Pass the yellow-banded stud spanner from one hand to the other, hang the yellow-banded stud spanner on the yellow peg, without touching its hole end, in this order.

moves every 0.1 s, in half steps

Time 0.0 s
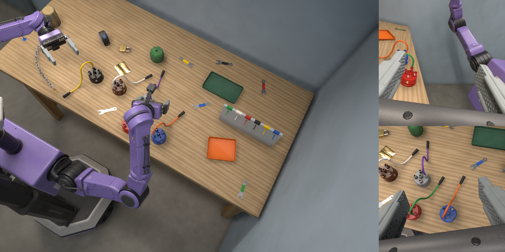C567 R478754384516573566598494484094e460784302 L382769440563507423424485436094e274768441

hold
R500496500 L500496500
R500488500e500490500 L500488500e500490500
R500476500e500478500 L500476500e500476500
R500464500e500464498 L500464500e500462500
R498452500e500452500 L498452500e500452500
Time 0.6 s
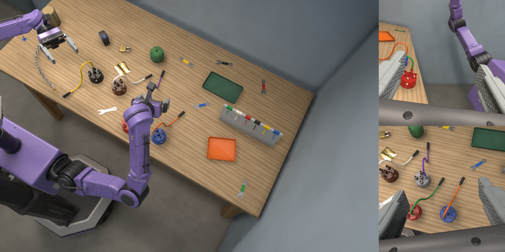C567 R478751384516573566598493484094e460781303 L382765440564507423424485436094e274764441

R500442500e500444502 L500442500e500446498
R500436500e499440504 L500436500e500444498
R500438500e499440504 L500438500e500446498
R498442500e500444502 L500444500e500448500
R498446500e500446500 L500446500e500448500
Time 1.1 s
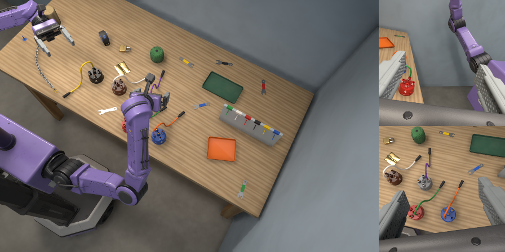C567 R478738384516573566598494484094e460768303 L382752440564507423424485436094e274752441

R500448500e500448500 L500448500e500448500
R500450500e500450498 L500450500e500448500
R500450500e500450498 L498450498e500448500
R500448500e500448500 L500448498e500448500
R500450500e500450500 L500448500e500448500
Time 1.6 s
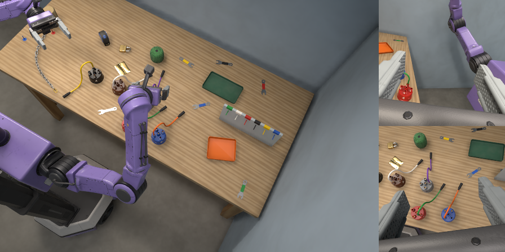C567 R478726384516573566598494484094e460757303 L382741440563507423424485436094e274741441

R500448500e500450500 L500448500e500448500
R500450500e500450498 L500450500e500448500
R500446500e500446500 L500448500e500448500
R498448500e500448498 L498450500e500448500
R498446500e500448500 L498448500e500448500
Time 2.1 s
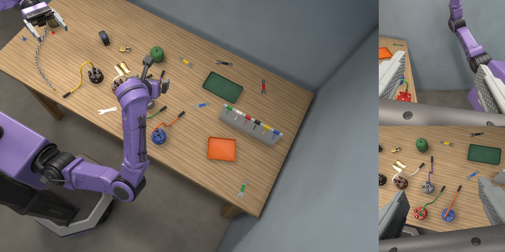C567 R478715384516573566598494484094e460745303 L383730440563507423424485436094e274730441

R500448500e500450500 L498448500e500448500
R500450500e500450500 L500448500e500450500
R500454500e500452498 L500452500e500452500
R500460500e501458496 L500460500e500454502
R500470500e503468495 L500472500e500462502
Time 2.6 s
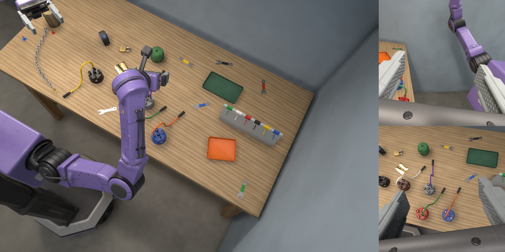C567 R478704384516573566598493484094e460735303 L382719440563507423424485436094e274719441

L500484500
hold
hold
hold
hold
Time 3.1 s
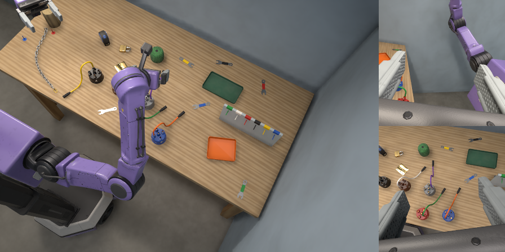C567 R478703384516573566598494484094e460733303 L383717440564507423424485436094e274716441

hold
B500500498
B501500490
B503500477
R503500496 B506500463
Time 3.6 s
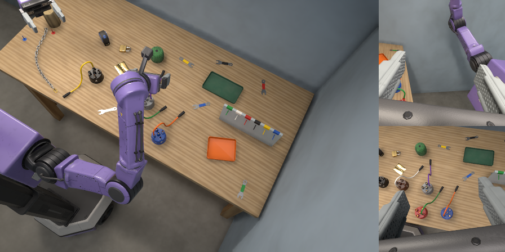C567 R479702379519573566598493480094e460732299 L386717439560507421422485439094e277716443

L504500499 B507500451
L506500499 B509500441
R502500496 B510499433
B511499426
L500500498 B511499421
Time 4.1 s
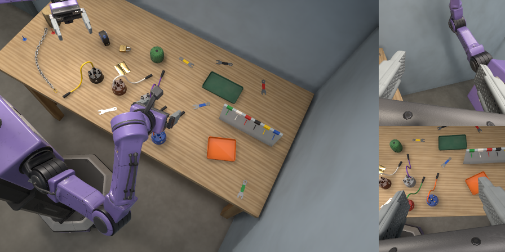C567 R488703348533573560591493458094e451733277 L412717428541507409410485459094e304716456

B512499419
B512499419
R500500498 B512499421
B511499424
B510499431
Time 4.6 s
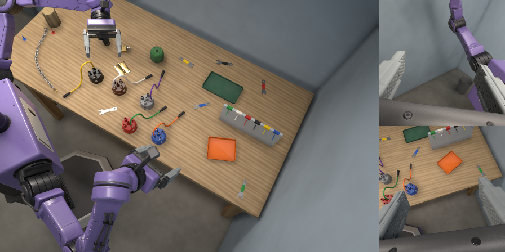C567 R489703309548573548575494434094e433733251 L437717406514507401402485485094e342716464

R498498501 B508499439
B507499450
R497498503 B506500461
B504500474
L498500505 B502500487
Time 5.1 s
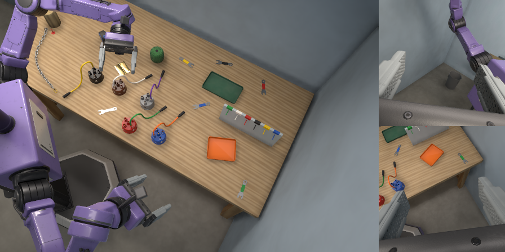C567 R485703289555573541565494424094e419733238 L448717393499507400401485500094e365716464

R501498506 B505500497
R498498505 B515500503
L502500504 B529500506
B542500509
B553500511
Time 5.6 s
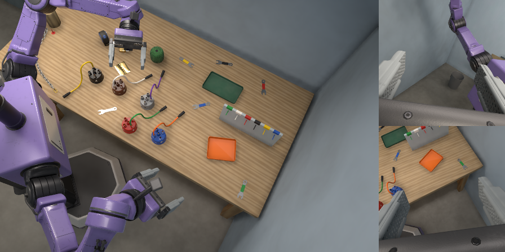C567 R497702295555573541566493425094e430733242 L458717399501507400401486498094e374716468

B561501512
B565501513
B565501512
B562500510
B556500509
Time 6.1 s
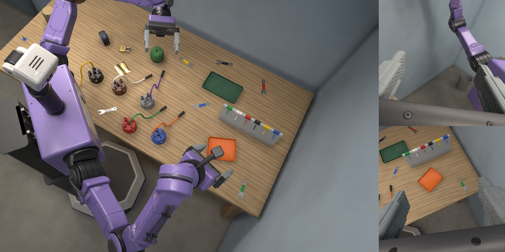C567 R530703314553573543569493428094e464732257 L487717416504507400401485495094e399716480

B546500509
B534500508
B519500504
hold
hold
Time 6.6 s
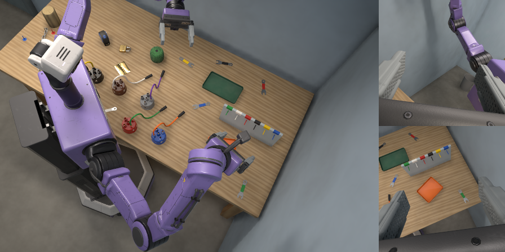C567 R542703322552573544570494429094e480732265 L498718423506507400401485493094e410716487

hold
hold
hold
hold
hold
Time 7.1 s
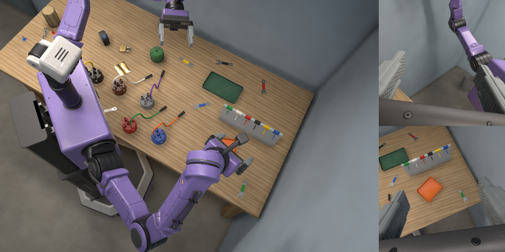C567 R542703321552573544570494429094e479732265 L498717422506507400401485493094e410716487

hold
hold
hold
hold
hold
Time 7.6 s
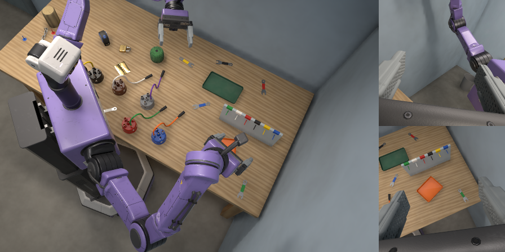C567 R541703321552573544570494429094e479732265 L497717422506507400401485493094e410716487

E506502
E528509
E560519
E596531
E622539
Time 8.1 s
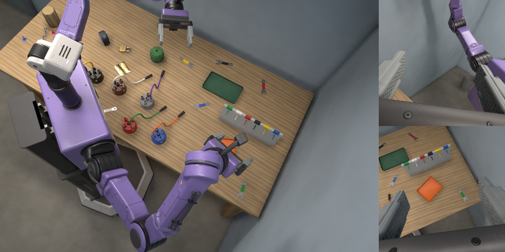C567 R541702321552573544570493429094e479732265 L497717422506507400401485493094e410716487

E635544
E631542
E611536
E577525
hold
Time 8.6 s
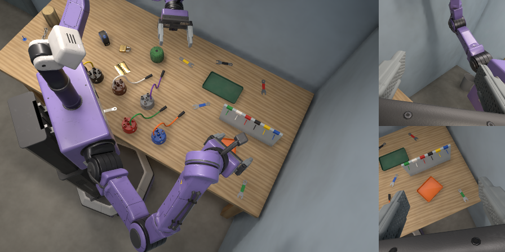C567 R541702321552573544570493429094e479732265 L497717422506507400401485493094e410716487

hold
hold
hold
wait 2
L500504500
L502524501505496503500
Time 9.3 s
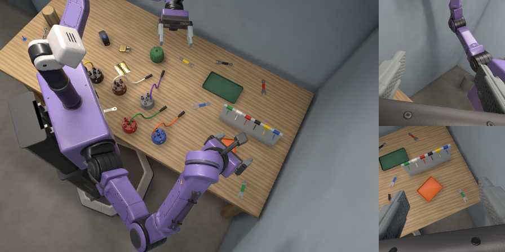C567 R541702321552573544570493429094e479732265 L497718422506507400401485493094e410716487

L504550506513492504500
L507584521524488510500
L508608542532482511500
L510618563538480514500
L509616578539478515500
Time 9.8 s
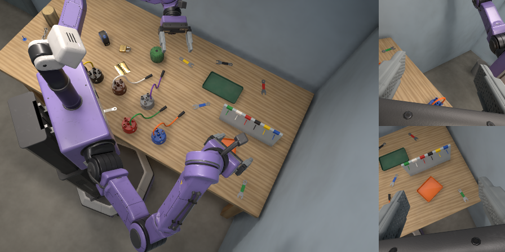C567 R541702321552573544570494429094e479732265 L499738430516527405404481478094e407715487

L506612588539478515500
L505610594539476515500
L505604598539476515500
L506602601539476515500
L506600605539476515500
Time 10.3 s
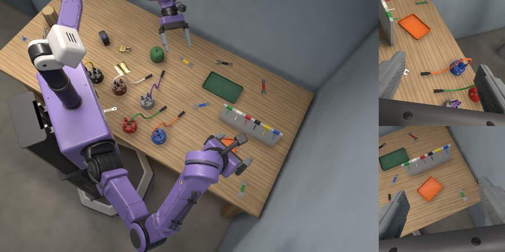C567 R541702321552573544570493429094e479732265 L500761450527555421413479456094e403713487

L507602608539476515500
L507600608539474515500
L507600608539474515462
L507600608539474515500
L507602608539474515500
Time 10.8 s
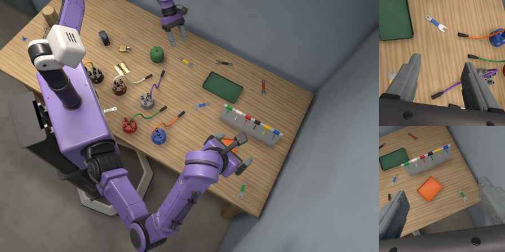C567 R541702321552573544570493429094e479732265 L501783474532578446425485436056e407712485

L509604605539474515500
L511608601539474515500
L514610594537476516500e560520482
L515612583535476515500e565528485
L515598561526482510500
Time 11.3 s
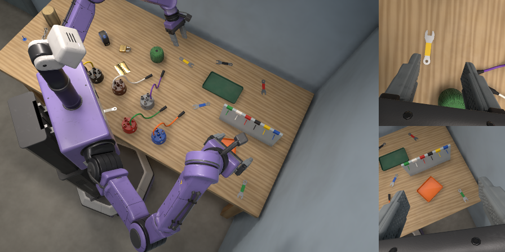C567 R541702321552573544570493429094e479733265 L503807495529592474439497421056e418715482

L513580537517488506500
L510548516
hold
hold
hold
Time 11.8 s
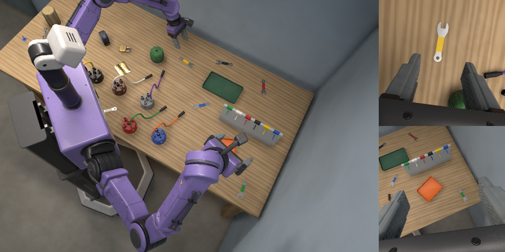C567 R541702321552573544570493429094e479732265 L505815498528594480442500418056e424719481

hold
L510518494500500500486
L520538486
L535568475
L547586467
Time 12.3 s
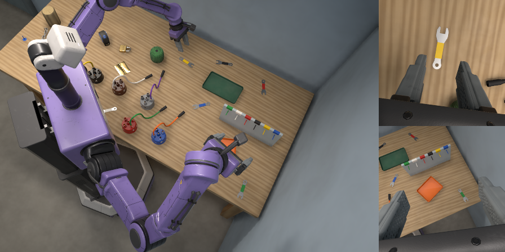C567 R541702321552573544570493429094e479732265 L509822495527594480442499418042e428722480

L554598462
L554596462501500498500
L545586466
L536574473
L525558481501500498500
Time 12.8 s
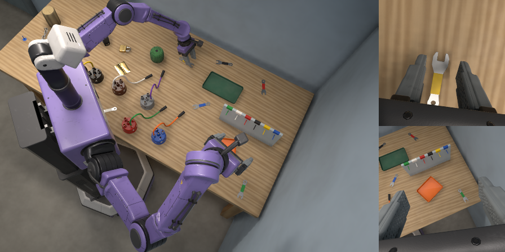C567 R541703321552573544570493429094e479732265 L519842488527594480442500419042e440738477

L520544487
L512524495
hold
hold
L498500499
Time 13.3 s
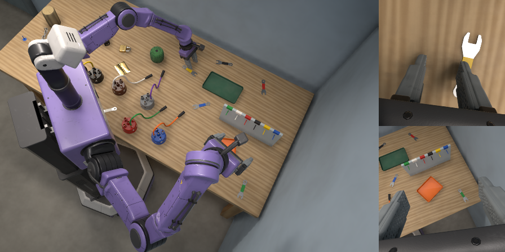C567 R541702321552573544570493429094e479732265 L521846487528594480442500419042e443743476

hold
L499498497
L503488490500502500500
L506476478
L512470457500504500500
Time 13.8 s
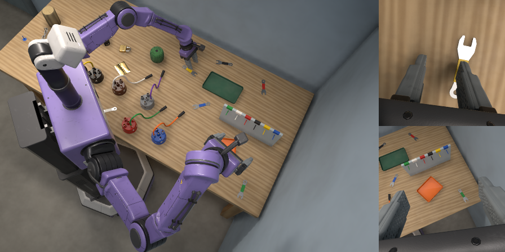C567 R541702321552573544570493429094e479732265 L522843485528594480441500419042e443741475

L516474441500506500500
L517494437
L515514447500504500500
L510528465
L506528478
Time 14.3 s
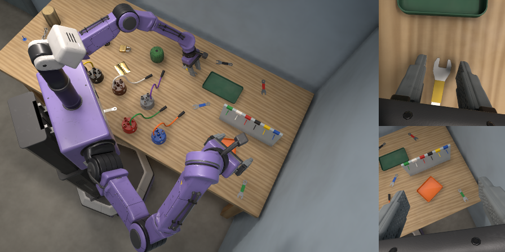C567 R541703321552573544570494429094e479732265 L525844474527594479439500421042e446739470

L503520490
hold
hold
hold
hold
L500506500499502502494
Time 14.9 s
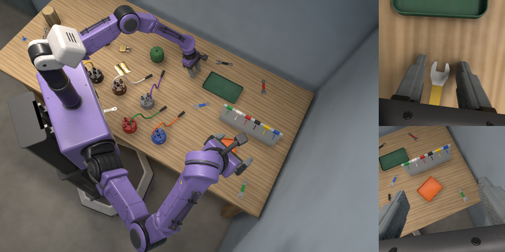C567 R541702321552573544570493429094e479732265 L525846473527594479439500421042e447741469

L500510500
L500514500
L502510501
hold
hold
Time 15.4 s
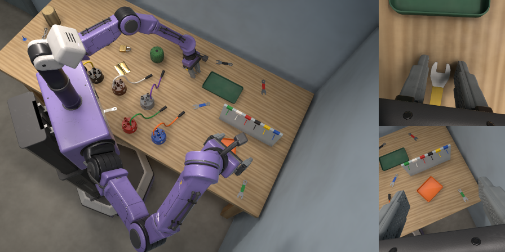C567 R541702321552573544570493429094e479732265 L525848473527594479438500421036e447743469

hold
L500506500500500500464
hold
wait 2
L497502501
L497482501
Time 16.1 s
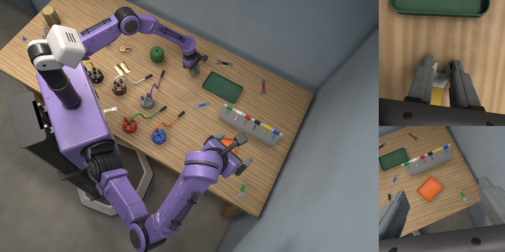C567 R541702321552573544570493429094e479732265 L525848473527594479438500421025e447743469

L497456496e488466505
L501416485493496501500
L500390469488490503500
L502382450478482505500
L506390438470476507500
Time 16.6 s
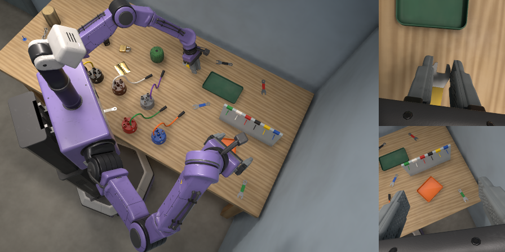C567 R541702321552573544570493429094e479732265 L525831469527593475442495418025e443731469

L511406427463474508500
L515418425461472508500
L514430422459472507500
L514438422459472507500
L514444422462472506500
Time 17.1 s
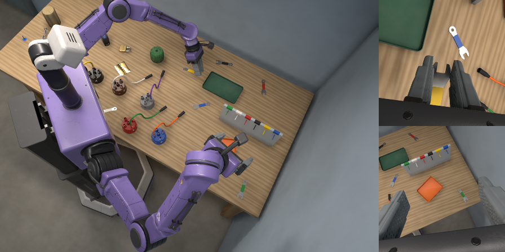C567 R541702321552573544570493429094e479732265 L528813452530584455461468414025e439724469

L516450421462472506500
L518452422462472506500
L517456424461472508500
L517460424461472508500
L516464426461470508500
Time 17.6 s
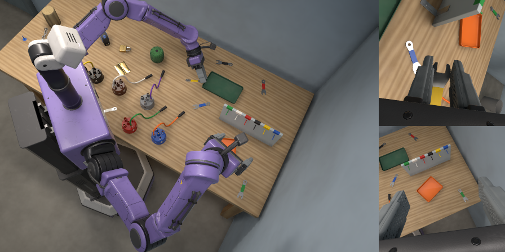C567 R541702321552573544570494429094e479732265 L532803435538571440482442421025e438722469

L516468426462470506500
L517468428462472506500
L516472430462472506500
L517474433463472507500
L516478435463472507500
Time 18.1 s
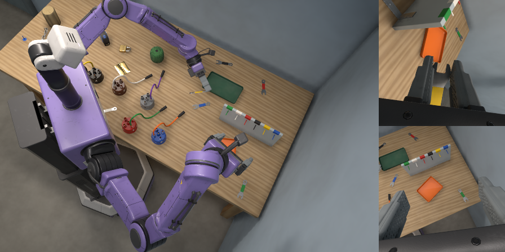C567 R541702321552573544570494429094e479732265 L536796420549554431501421439025e438724471

L517478437462472506500
L517482442462472506500
L516486445462472506500
L515488452462472506500
L511492459463472507500
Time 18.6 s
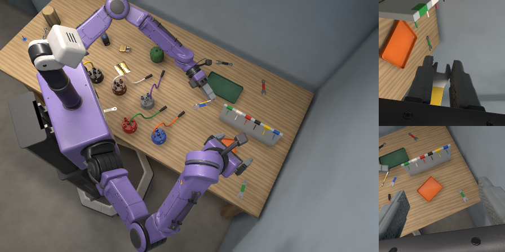C567 R541702321552573544570494429094e479732265 L540793407561537430516408465025e438733476

L510496474468476507500
L507500486476482504500
L504500495486488502500
hold
hold
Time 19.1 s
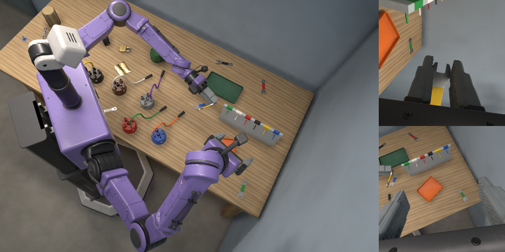C567 R541702321552573544570494429094e479732265 L541792403570528434522404483025e437747483

L498500499
hold
hold
R503504504497500501500
R506514510489500499500
R514530520479500498500
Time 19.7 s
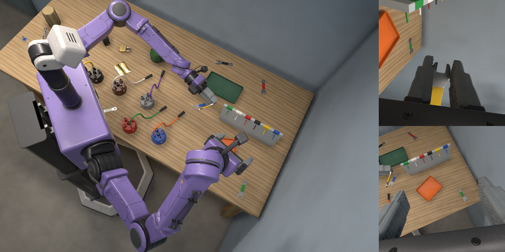C567 R541703321552574543570492429094e479732265 L541792403570527434522404483025e437748483

R523548531465502499500
R531566542452500499500
R535584546437500496500
R537598547424498496500
R535610542414494494500
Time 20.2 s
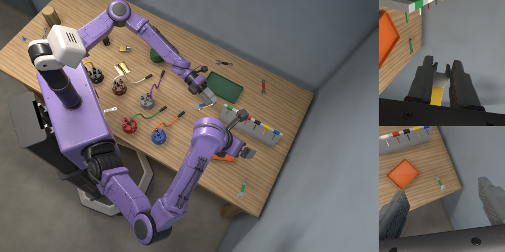C567 R548718330554583512569465437094e483728271 L541792403570527434522404483025e437748483

R534620535403490493500
R530624526393486492500
R527622513385482490500
R525614503376474489500
R529598496367466486500
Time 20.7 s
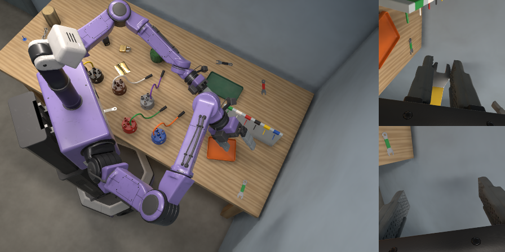C567 R555745335562565455569428492094e487719283 L541792403570527434522404483025e437748483

R535572501358454482500e519458580
R541542520355444478500e518466582
R540520551358436477500e518478578
R531512582362430477500e516482577
R515514610367428477500e514488571
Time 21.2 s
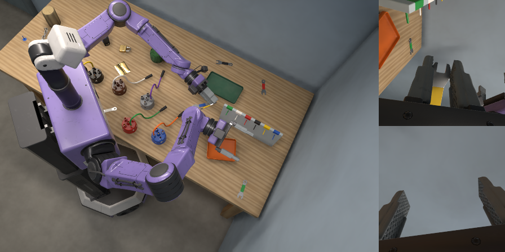C567 R563755341589494454541462583094e491711300 L541793403570527434522404483025e437748483

R493526628369428476500e512490571
R472542635374428476500e511496568
R448562633381430475500e509496564
R430578621390432475500e507500559
R415590605400434476500e506502556
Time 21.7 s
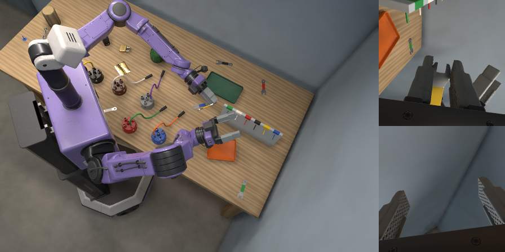C567 R557765368590466527492548587094e493710315 L541792403570527434522404483025e437748483

R407594586409438478500e502502550
R403594566419442478500e502502546
R404590546432446480500e502504541
R412580530443452484500e500504536
R424566519455460487500
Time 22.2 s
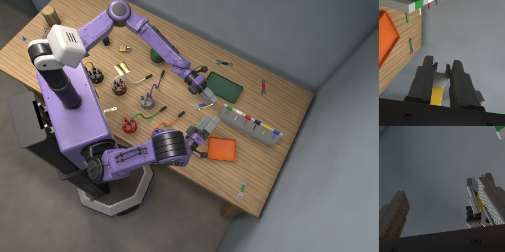C567 R536785382563485577476590537094e494711325 L541792403570527434522404483025e437748483

R439552510465468490500
R455536505475476492500
R472522502
R488510501495494497500
hold
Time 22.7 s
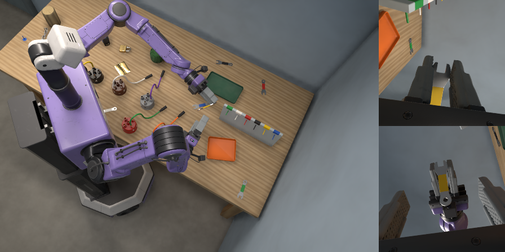C567 R527793383549496587477596517094e494711328 L541792403570527434522404483025e437748483

hold
hold
B500500502
B500500514
B500500533
R498498504 L498500504 B500500550
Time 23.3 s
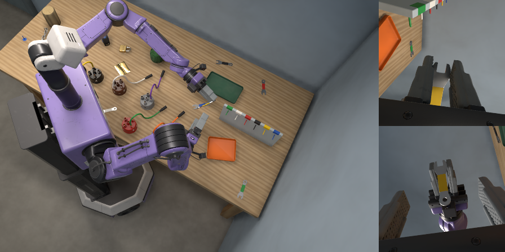C567 R526793388545496589477596516094e495711332 L540792408572528437523404484025e433748484

R496498507 L498500508 B500500557
B500500552
L499498502 B500500538
L501498496 B500500518
R502500494 L503498492500500500500
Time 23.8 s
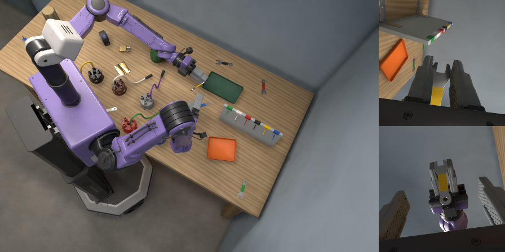C567 R521792409531496595475596512094e499711348 L531792431581527448525404488025e414747489

R502500494
R502500497
hold
L497500500
hold
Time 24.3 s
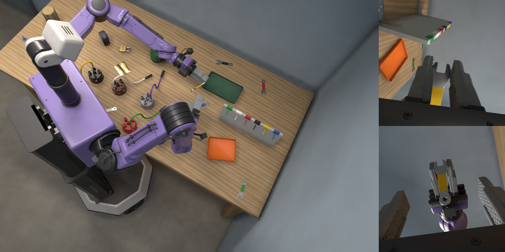C567 R522793408531496595475596512094e499711347 L532792430581527448525404488025e415748489

hold
hold
hold
hold
R506498522500500500460
R512496544500500500460
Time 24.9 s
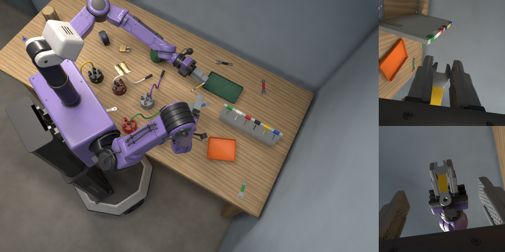C567 R522793408531496595475596512083e499711348 L532792429581527448525404488025e415748489

R519496564500500497460
R520496570500500497480
R517498560
R514498545
R508498526
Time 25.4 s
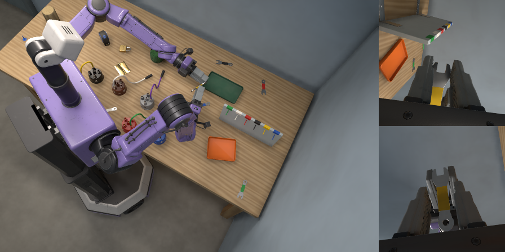C567 R526792421531495595476596512034e497712355 L532792430581527448525404488025e415748489

hold
hold
hold
R498500499500502500466
hold
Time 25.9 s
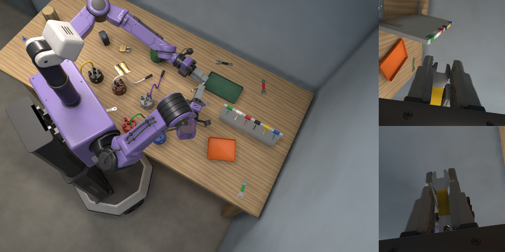C567 R526792423531496595476596513014e497712356 L532792430581527448525404488025e415748489

hold
R500500500
hold
hold
L500500500500500500519
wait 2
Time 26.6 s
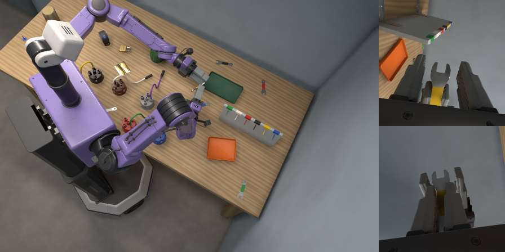C567 R526792423532496595476596513014e497712356 L532792430581527448525404488044e415748489

hold
R502498491499500502500 L492496504
R505496476498502506500 L478492513
R516494459496506515500 L457484528
R528494449495514526500 L434478541
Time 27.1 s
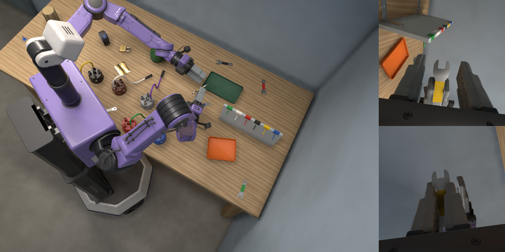C567 R528791418534499594471595512014e496711354 L527791433581527448525404488044e411747491

R540498443494518535500 L428476546500500500540
R547500440493520540500 L436478542500500500540
R552502441493522540500 L457486528500500500536
R556502442492522541500 L479492512
R558504443492522541500 L493498502
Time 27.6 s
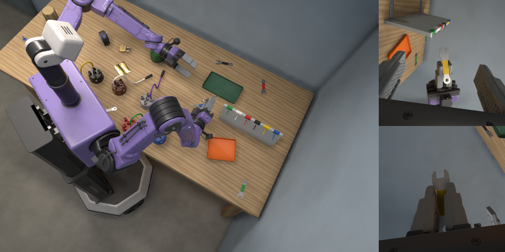C567 R539791406546516588446583513014e491704348 L517787439581527448524404488094e399741495

R556504442492522541500
R555504444492522541500
R554504445492522541500
R555504446492522541500
R555506446492522541500
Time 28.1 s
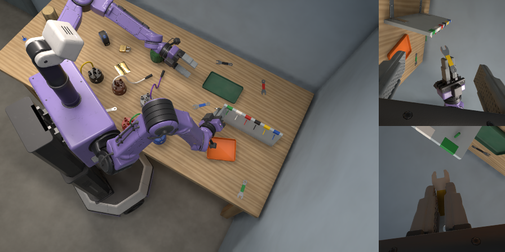C567 R551793394551536578425564519014e486698343 L517787439581527448525404488094e399741495

R554506448492522541500
R551506448492522541500
R550506450492522541500
R550506450492522541500
R549508452492522541500
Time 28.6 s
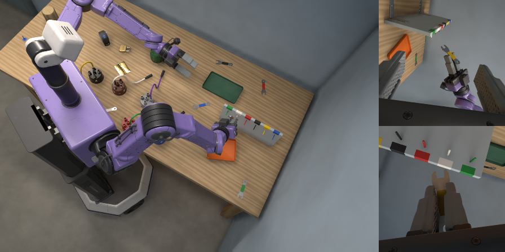C567 R562794383548557567413540528014e485697339 L517787439581527448525404488094e399741495

R548508453492522541500
R542510457492522541500
R540510460492522541500
R535510464493522542500
R531510468494522541500
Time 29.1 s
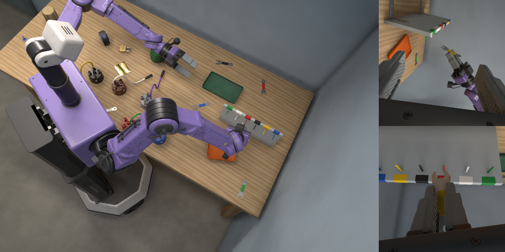C567 R571796374537574556410514541014e488699344 L517787439581527448525404488094e399741495

R523512472494520538500
R513512482493516530500
R506508489494510521500
R501504496497506510500
hold
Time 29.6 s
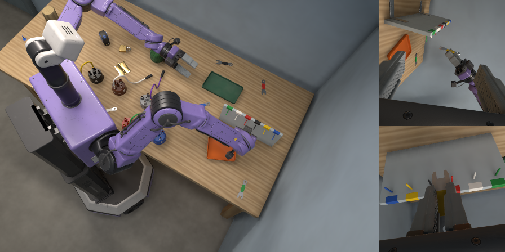C567 R574798371528582550413500549014e491705352 L517787439581527448525404488094e399741495

hold
hold
R511516496
R524534491
R545562484
R562582481
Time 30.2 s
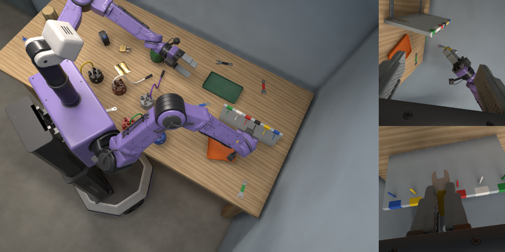C567 R577803369528582550413500549014e495709351 L517787439581527448524404488094e399741495

R572596484
R574596491498500499500
R569582502498502499500e557592490
R560564510498502499500
R546540519
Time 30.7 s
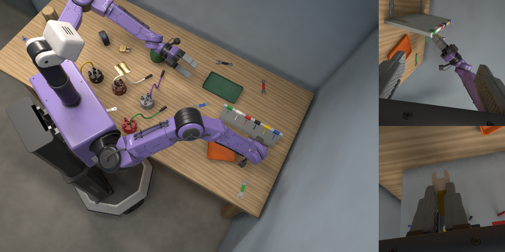C567 R593822368527583549413499549014e509728349 L517787439581527448525404488094e399741495

R535522524
R524510525
R516504525
R513500522
R512500521
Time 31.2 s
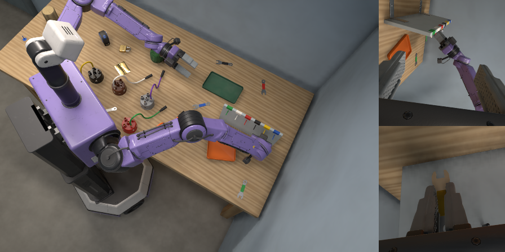C567 R598826373528583549413500550014e512736351 L517787439581527448525404488094e399741495

R510500520
R510502520
R509504514
R507504510
hold
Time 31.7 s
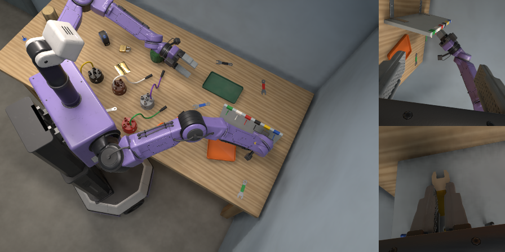C567 R600826377528583549413500549014e512739353 L517787439581527448525404488094e399741495

hold
hold
R500502500500500500516
hold
hold
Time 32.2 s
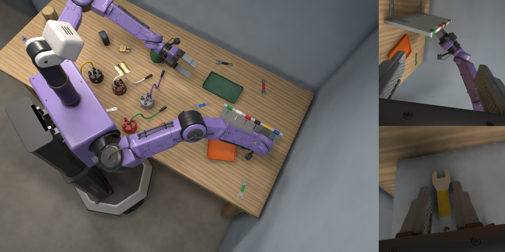C567 R600827377528582549413500550030e512740353 L517787439581527448525404488094e399741495

hold
R498498499
R491494488
R485488474
R473478452
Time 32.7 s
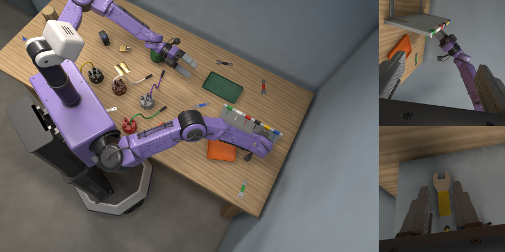C567 R599825375528582549413500550030e512738352 L517787439581527448525404488094e399741495

R464468435
R457460428e484430468
R457458428499500502540e482434464
R463464440499500502540
R472476454499500502540
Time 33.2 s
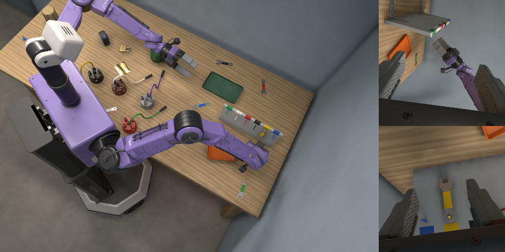C567 R591818360528583549413500550070e508724346 L517787439581527448525404488094e399741495

R484486475500498500529
hold
hold
hold
hold
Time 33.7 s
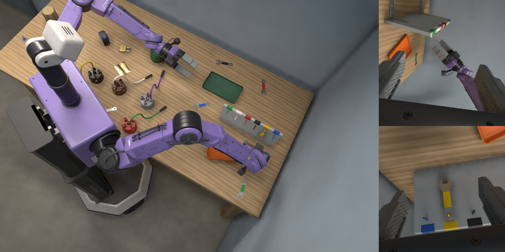C567 R589816358528582549413500549094e507721344 L517787439581527448525404488094e399741495

hold
hold
hold
hold
hold
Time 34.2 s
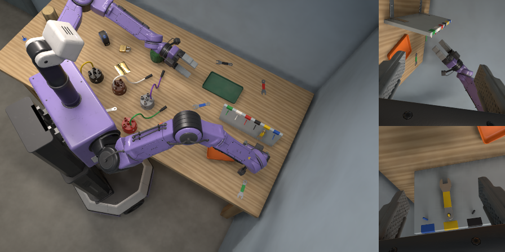C567 R589816358528582549413500549094e507722344 L517787439581527448525404488094e399741495

done
